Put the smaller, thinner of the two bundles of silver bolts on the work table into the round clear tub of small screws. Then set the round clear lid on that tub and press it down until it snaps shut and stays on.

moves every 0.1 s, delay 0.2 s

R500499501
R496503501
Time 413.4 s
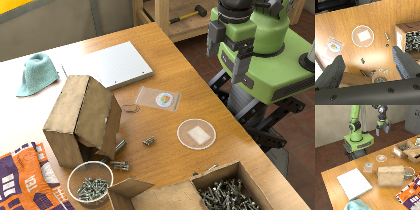C548 R535614381500600500542500409094e565527432

R488510500499499501491
R477520499499498501500
R467530498499496502487
R460536498498495503500
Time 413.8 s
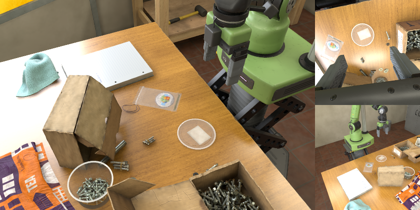C548 R532618381499600499543500410085e563528430

R458538498497494504487
R458539497497493504500
R457539497497493505487
R457539497497493505500
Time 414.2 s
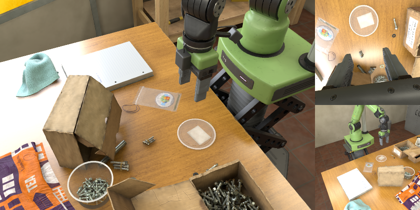C548 R515633379496600497550499413059e552533422

R459540497498493504500
R463543498498494504500
R468547498498496503500
R477547499498498502500
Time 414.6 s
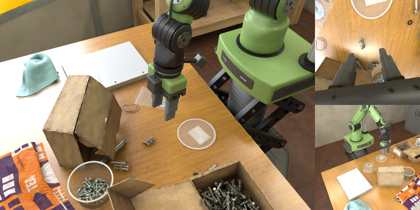C548 R497651377491599494559500419046e538544413

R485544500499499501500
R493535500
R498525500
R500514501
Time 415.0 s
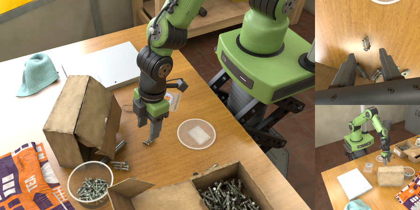C548 R488672376490599492561500421046e524561406

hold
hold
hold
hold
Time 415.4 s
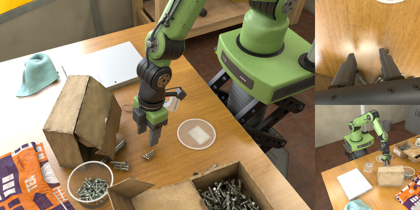C548 R488676376489599492561500421046e523564405

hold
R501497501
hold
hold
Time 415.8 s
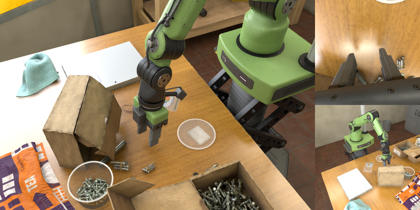C548 R488676376489599492561500421046e523564405

hold
R501498493
R501498483
R501498473500499500500
R500497467500498500500
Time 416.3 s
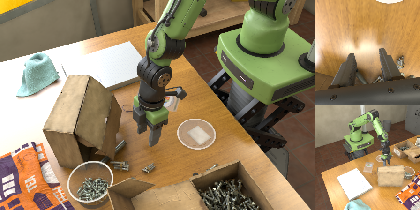C548 R488675374489599491561500421046e524565403

R500497467
R501497469500499501500
R501497475
R501497483499499500500
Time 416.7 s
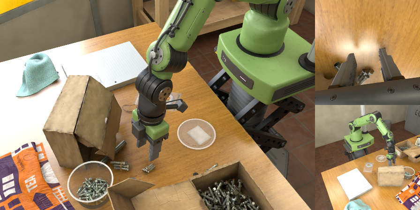C548 R488675362490599492562500422046e525568399

R500498492
hold
hold
hold
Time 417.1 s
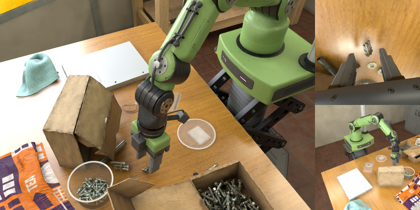C548 R489674354490599491563500423046e527572395

R501507501
R501515501
R500517501
R500513501
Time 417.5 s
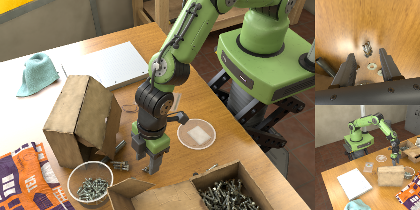C548 R489677354489599491563500423046e526572395

R500507501
hold
hold
R501498501500500500460
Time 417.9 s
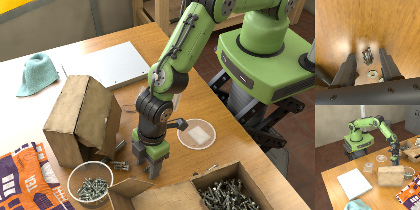C548 R488682354489599491563500423046e525577394

R501498501500500500460
R500498501500500500460
hold
R500499502500500500463
hold
R501499501
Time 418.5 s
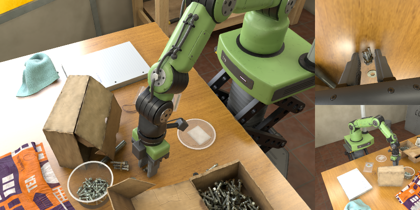C548 R488682354489599491563500423022e525577394

hold
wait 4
R501489501
R500476501499501501500
R498461500497505504500
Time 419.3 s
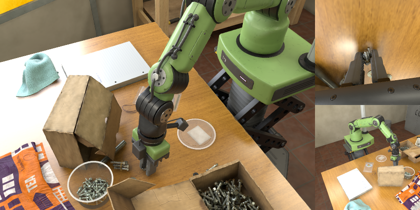C548 R489681354490599491563500423018e525576394

R495453498495509506500
R485455492492514510500
R474466487489518513500
R465480482488520514500
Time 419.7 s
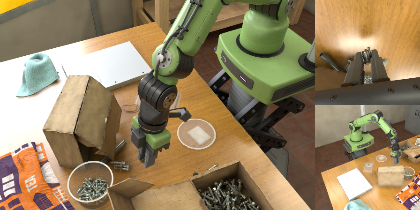C548 R487665353482597487556499417018e530564398

R460489479488520514500
R456495477488519514500
R455497477489517513500
R457499478493511509500
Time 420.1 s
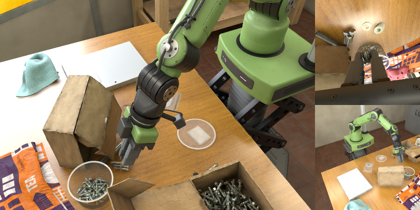C548 R472658344459589480531493405018e530568394

R462501480
R473505486499501502500
R485508493
R494505498
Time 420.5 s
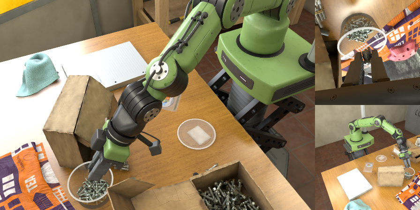C548 R456658336448583479519487403018e528581390

R499501500
hold
hold
R500509501
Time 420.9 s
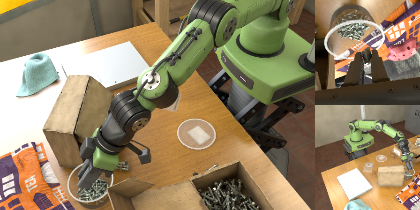C548 R452660333447582479519487403018e526588388

R500519502
R500524502
R501523501
R502519501
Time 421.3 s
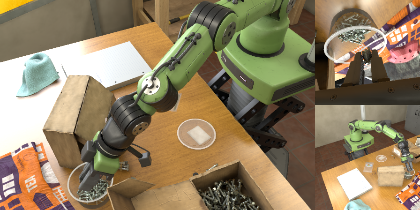C548 R452665333447582479519487403018e526591388

R502514501500500500510
R501506501500500500508
hold
hold
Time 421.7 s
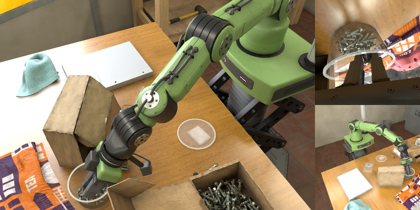C548 R452674333447582479519487403018e525598387

R501498502
hold
hold
hold
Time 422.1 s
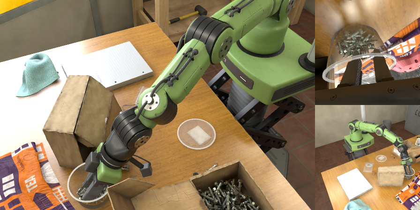C548 R452674333447582479519487403026e525598387

R501496501
R501490501e499492500
R501481502e499484500
R500474502e499477500
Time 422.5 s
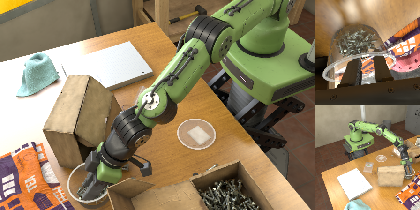C548 R452673333447582479519487403026e525598387

R500475502e500478500
R501477501e500480500
R501482501e500485500
Re500494501
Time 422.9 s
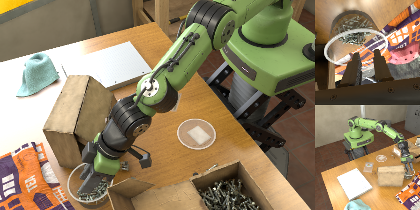C548 R452664333447582479519487403026e525589387

R500498502
hold
hold
hold
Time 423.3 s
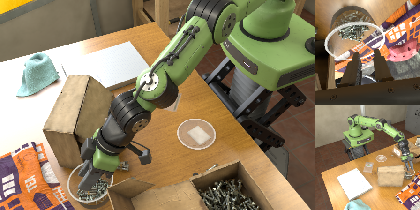C548 R452661333447582479519487403026e525585387

R504488503
R509480505500499500500
R524483512502494498500
R540493520505488496500
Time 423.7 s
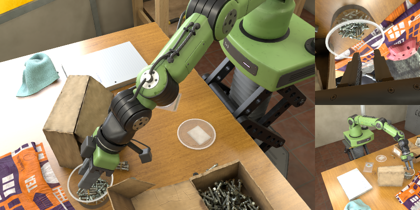C548 R453658333447582479519487403026e525583387

R548500523508482494500
R549505523510478493508
R546508522511476492500e508477506
R543508520512475492515e507483504
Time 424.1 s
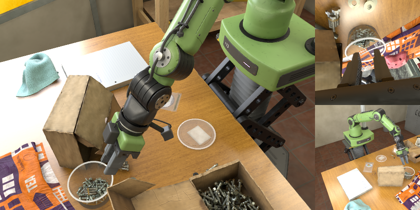C548 R471657342458588476541495409026e528561392

R541507519512475492500
R540506520511476492513
R540506521511476492500
R540506520511476492508
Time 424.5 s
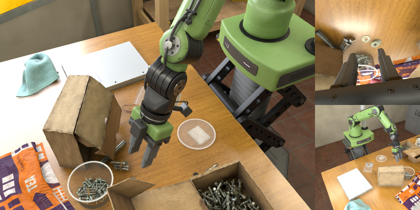C548 R489660350476595480570503429047e530554394

R541506521511476492500
R543507523511476493505
R545509524511477493500
R545513524510479493500
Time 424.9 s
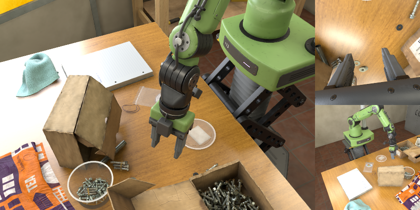C548 R506663359492599490591503458060e534551394

R534523518507485495500
R521530511504492497500
R509527506502497499500
R503519502
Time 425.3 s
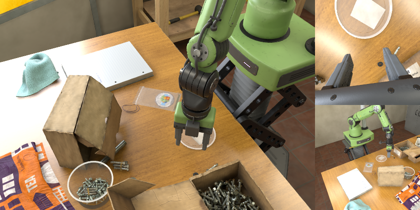C548 R519671366499600499598500479060e537552391

R501509501
hold
R500499501
hold
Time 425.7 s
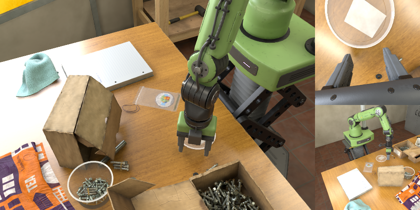C548 R521678367500600500598500481060e535559387

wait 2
R501504501
R501510501
R501512501
R500509501
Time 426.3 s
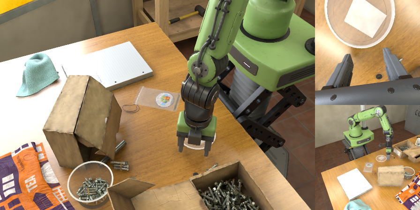C548 R521679367500600500598500481060e535560387

hold
hold
R502501508
R504499515
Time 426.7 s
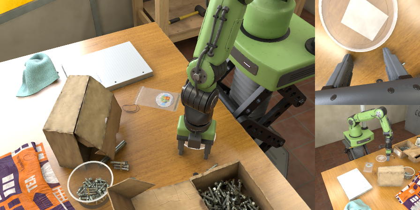C548 R521682367500600500598500481060e534563386

R507499525
R509499530
R511499534500498500500
R512499536500497500500
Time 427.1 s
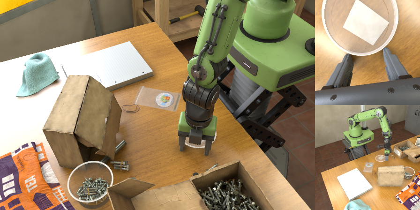C548 R523682373500600500598500481060e534560388

R513498536500496500500
R513499537500495500500
R512499536500494500500
R511499536501494500500
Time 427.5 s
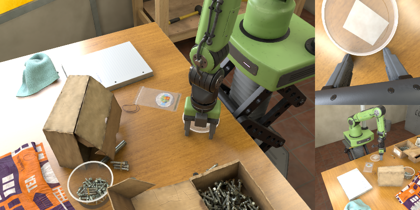C548 R527682388500600499599500485060e531559391

R509499537501494500500
R507499538500494500500
R504499538500494500500
R502499538500495500500
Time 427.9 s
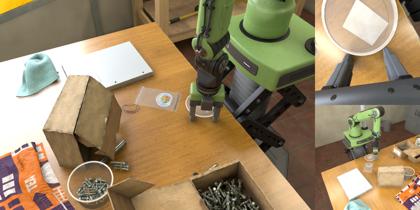C548 R531682403500600500600500494060e525560395

R499499537500495500500
R497499538500496500500
R495499538500497500500
R493499537500498499500
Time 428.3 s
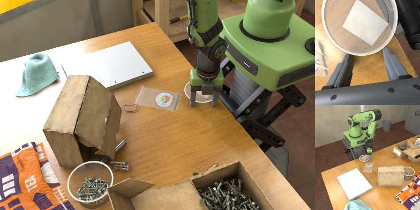C548 R532682417500600500600500501060e518562402

R492499534500498499500
R492499531
R493499526500499500500
R494499520
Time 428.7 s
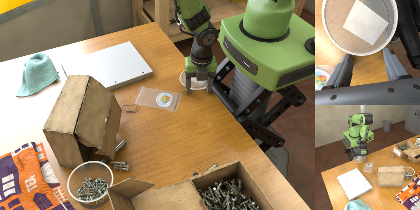C548 R528682432500600500600500505060e507564420

R495499515500499501500
R497499512
R499499507
hold
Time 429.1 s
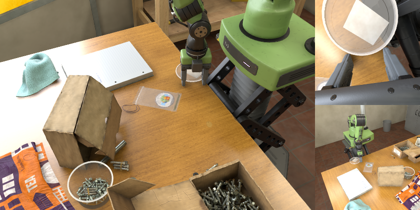C548 R525682441500600500600500506060e503563433

hold
hold
hold
R500491499499504498500
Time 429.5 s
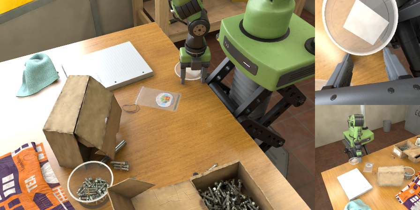C548 R525682442500600500600500506060e503563434

R500484498497508496497
R501484499495515493500e507479515
R501487501493521490500e505485524
R500490502491524488500e503490532
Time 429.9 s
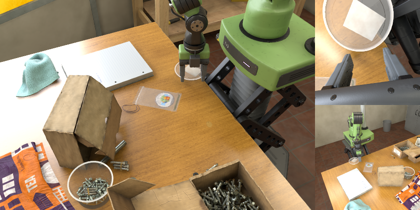C548 R525678442505600496600495495060e505557437

R501491504490525488500
R502493506490525489487
R502493507489524489481
R502494508488523489500
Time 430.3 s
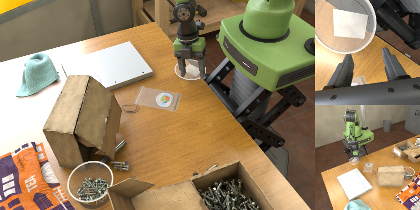C548 R525675443517597482591478466051e506554448

R502494509488523489494
R503495510487523489500
R503495510486523489494
R503496510486522490500
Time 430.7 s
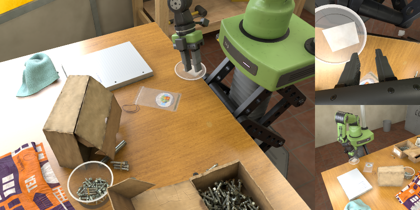C548 R526672446522589459570457443032e507556466

R502497511485522490500
R503498511484522491500
R503498512483522492500
R504499515483521492500
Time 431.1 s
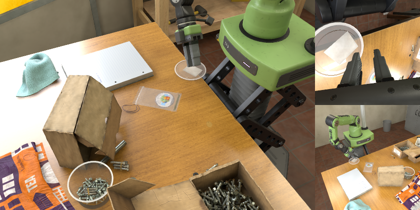C548 R526671451517574435541435436026e511564486

R505500519482520493497
R505502524481520494500
R506503528480520495500
R507504532479520497500
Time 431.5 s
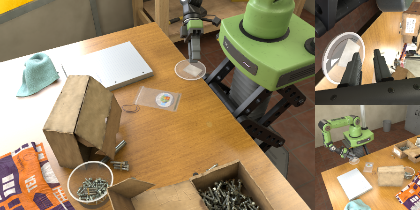C548 R528671458502554416514416447026e524577507

R508506534479520498500
R508510529480519500500
R505514520481518502500
R501519508486514502500
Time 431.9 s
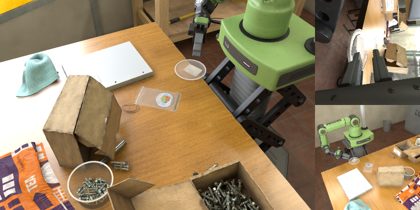C548 R531674473475523406497403477023e559604526

R498521499492509501500
R495514491496504501500
R493506486
R493501484
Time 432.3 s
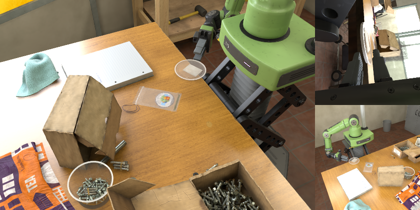C548 R531681475462509408496400492023e574621524

R494500486
R497499492
hold
hold
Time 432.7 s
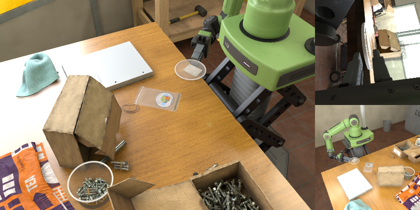C548 R529682469462508408497400492023e571623523

hold
hold
hold
R499500498
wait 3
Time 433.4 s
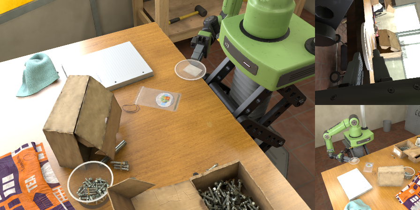C548 R528682469462508408497400492023e570623523

R501499500500501500496
hold
hold
hold
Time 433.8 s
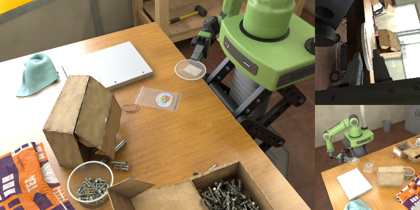C548 R528682469461508408497400492023e570623523

R500499499500500500496
hold
R500499500500499500496
hold
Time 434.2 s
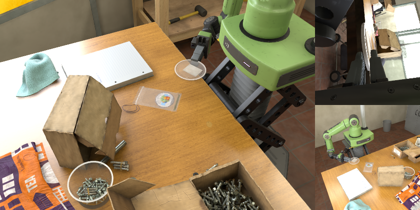C548 R528682468461508408497400492015e570623523

R500500499500500500497
R500499499
R500499499500500500497
hold
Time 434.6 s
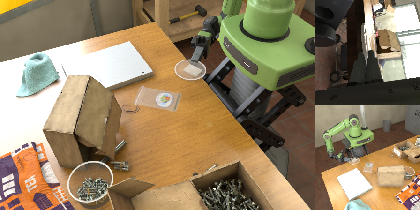C548 R528682468461508408497400492006e570623523

R500500500
hold
hold
R500500500501500499506
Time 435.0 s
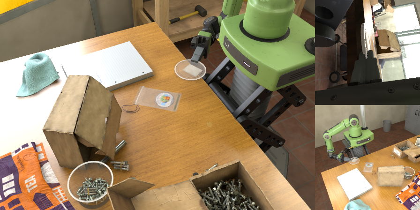C548 R528682468461508408497400493003e571623523

hold
hold
hold
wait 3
R498490499
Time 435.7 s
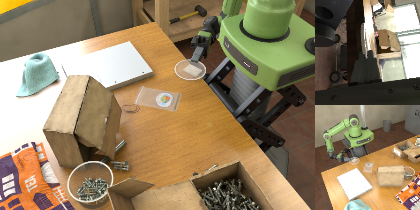C548 R528682468461508408497400493003e570623523

R495478496502499499500
R486466489504498497500
R477459480505497495500
R468460471506496493500
R464466464507495492500
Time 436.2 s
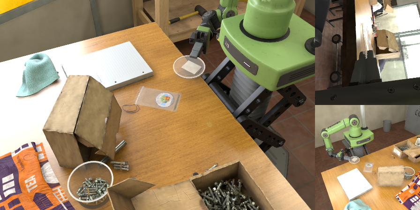C548 R524672465463513408494401489003e558606526

R461473459507495492506
R461479456508496492500
R463484452509497492500
R466487449510498493500
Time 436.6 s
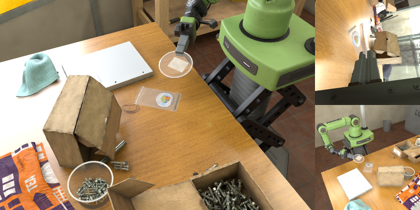C548 R511660452471525408485403479003e540590520

R469489447510500495500
R473490445510501496500
R478490442509501498500
R482489441509502500500
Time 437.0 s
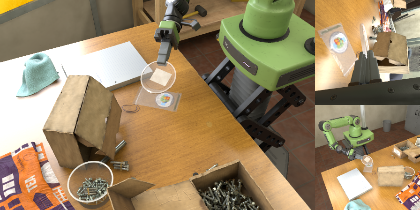C548 R496655431477540411476409465002e521576504

R486488440508504503500
R489486440508504505500
R493484440507505507500
R495482440506506510500
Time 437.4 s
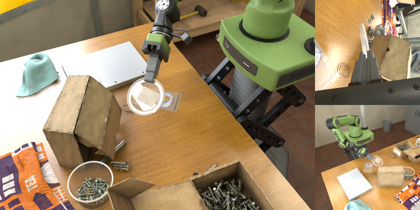C548 R488650402474552419475415454002e507565476

R495481440504507513500
R493480440502509515500
R488480441498511516500
R483482442495513516500
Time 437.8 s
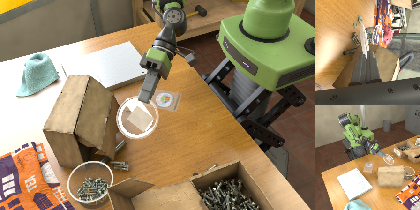C548 R486644380461554425483416449002e504559456

R478492447490515512500
R474501452486517509500
R474514462484518505500
R475525472483518502500
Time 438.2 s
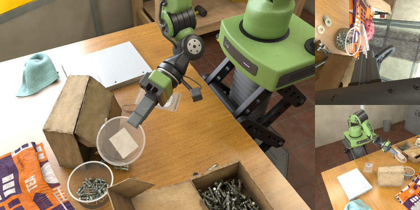C548 R480638355439538430492410457002e507559425

R480532485485516500500
R487532493488512499500
R492524499492508498500
R495516502496505499500
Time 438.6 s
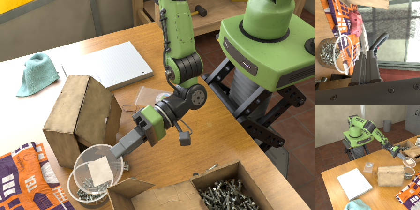C548 R470649340421519441488402484002e506587411

R497509503498503499500
hold
hold
hold
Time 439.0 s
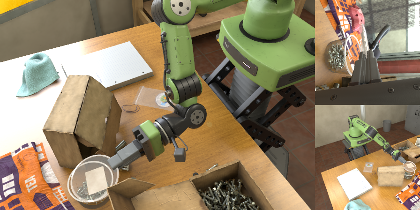C548 R468655340418517445486401490002e506593410

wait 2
R500498502
R500498503
R500498503
hold
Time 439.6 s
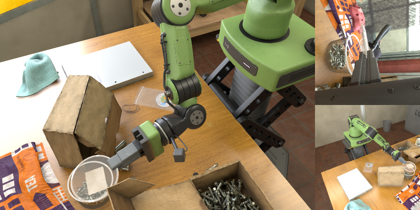C548 R468655340418518446485402490002e506593410

hold
R498504505500500500490
R496510508
R496512509
R497510507
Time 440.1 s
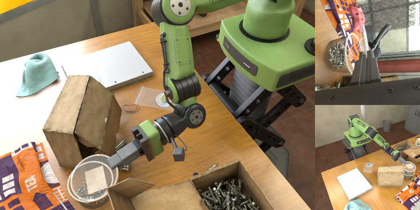C548 R468656341418518446485402490002e506593410

R498507506
R498505506500500500540
R499503504500500500540
R500500502500500500540
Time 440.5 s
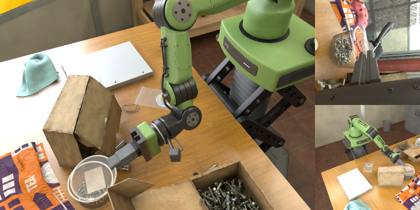C548 R466661344418518445485402490002e507595409

R501499501500500500540
R501498501500500500536
hold
hold
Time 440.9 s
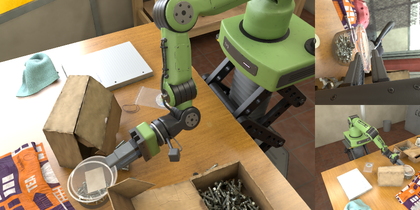C548 R466662344418518445485402490026e507595408

R500499501
hold
hold
hold
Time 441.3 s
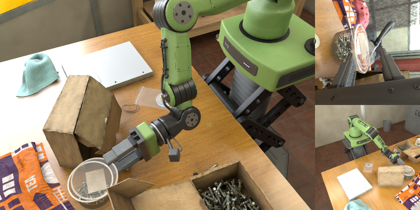C548 R466662344418518446485402490047e507595408

R505498504
R509498507
R509496507
R507494505
R502492502
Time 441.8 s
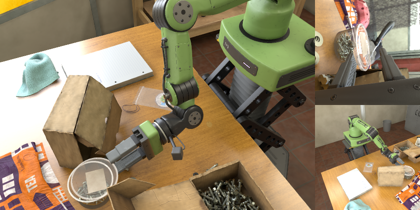C548 R468662346418518445485402490047e507595409

R497492500
R494494498
R494497497
R494499497
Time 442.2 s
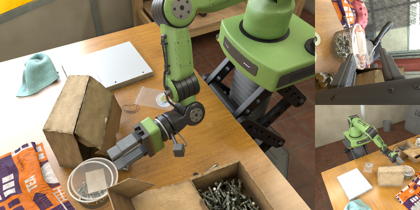C548 R468659346418518446485402490047e506593410

R495499497
hold
R499498500
hold
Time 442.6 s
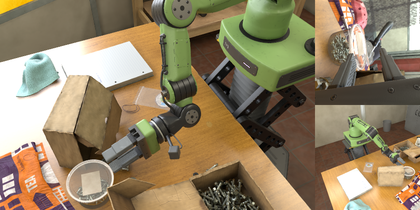C548 R465659344418518446485402490047e506593410

hold
R502494502500500500487
R502490502500500499460
R499490500503500495460
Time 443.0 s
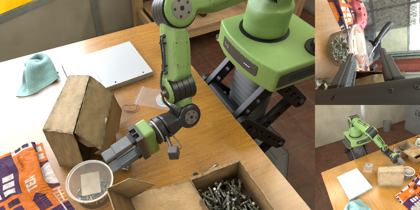C548 R465658344418518445485402490047e506593410

R494492497506500491460
R488495494509500486500
R484497491511499483500
R482499491511499482500
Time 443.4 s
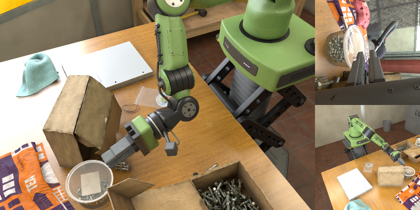C548 R464656343420528447476404484005e503591416

R483501491512500482500
R485503491512500482500
R486506492512500482500
R490510494510500483500
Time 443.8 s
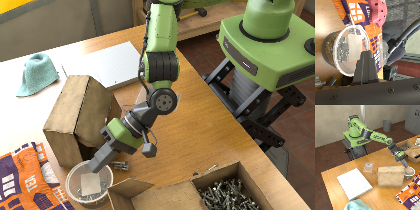C548 R455657338433560456451420466000e503591418

R495512496508500486500
R499512500505500492500
R500509501
R500505502
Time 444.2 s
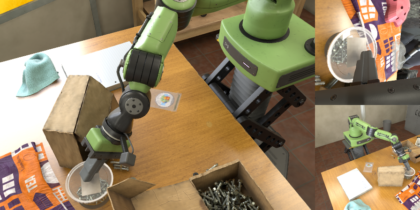C548 R452662336446576464437435457000e508591407

hold
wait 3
R501498501
hold
hold
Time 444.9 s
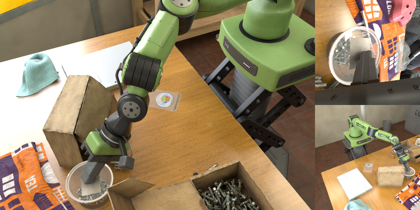C548 R452664336446576464437436457000e508592407

R501498501
R501500501
R501503501
R501505502
R501506502
R501508502
R502510502
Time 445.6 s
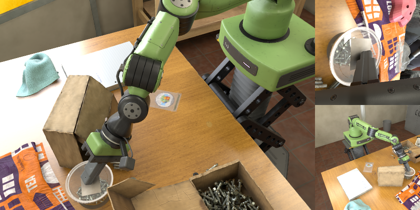C548 R452664336446576464437435458000e508593407

R502512502
R502514502
R502516503
R502518503
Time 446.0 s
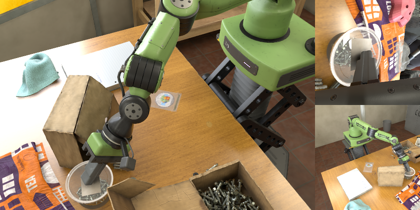C548 R452665336445575463437434458000e508594407

R502521503
R503523503
R499500500500500500500
hold
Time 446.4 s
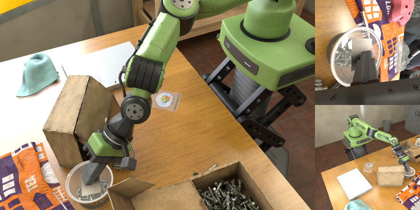C548 R452665336444574463438433459000e508594407

R499502500501500499500
hold
hold
hold
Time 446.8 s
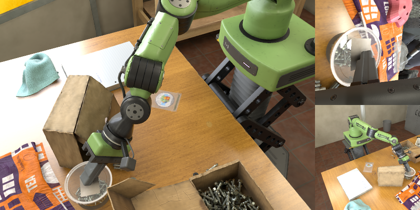C548 R452664335444574462439432459000e507593408

R501492502
R503479503500500499515
R511465508
R521459515500500500540
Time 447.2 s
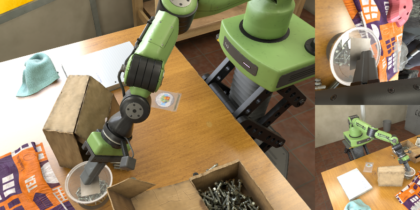C548 R452662335444574463438433459000e507593408

R528462520500500500540
R530470521500500500540e494477521
R525479517501500500540
R517485512501500499533
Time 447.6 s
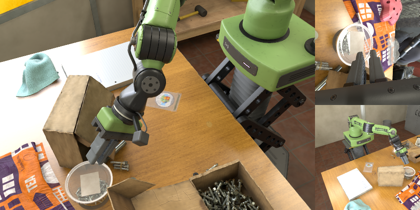C548 R461647341444574462438433459020e504580415

R510492507500500499500
hold
hold
hold
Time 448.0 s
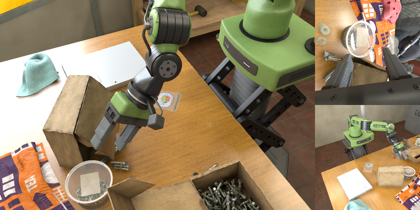C548 R467642346445574463438433459060e503575420

hold
hold
hold
R501499501
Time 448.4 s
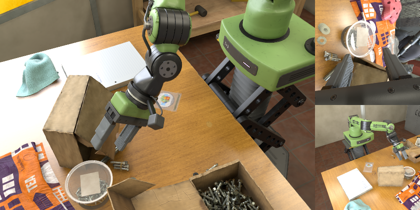C548 R467643346445575463438433459060e503575420

hold
hold
hold
hold
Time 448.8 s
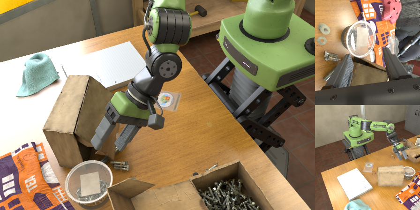C548 R467643345445575463438433459060e503575420

done
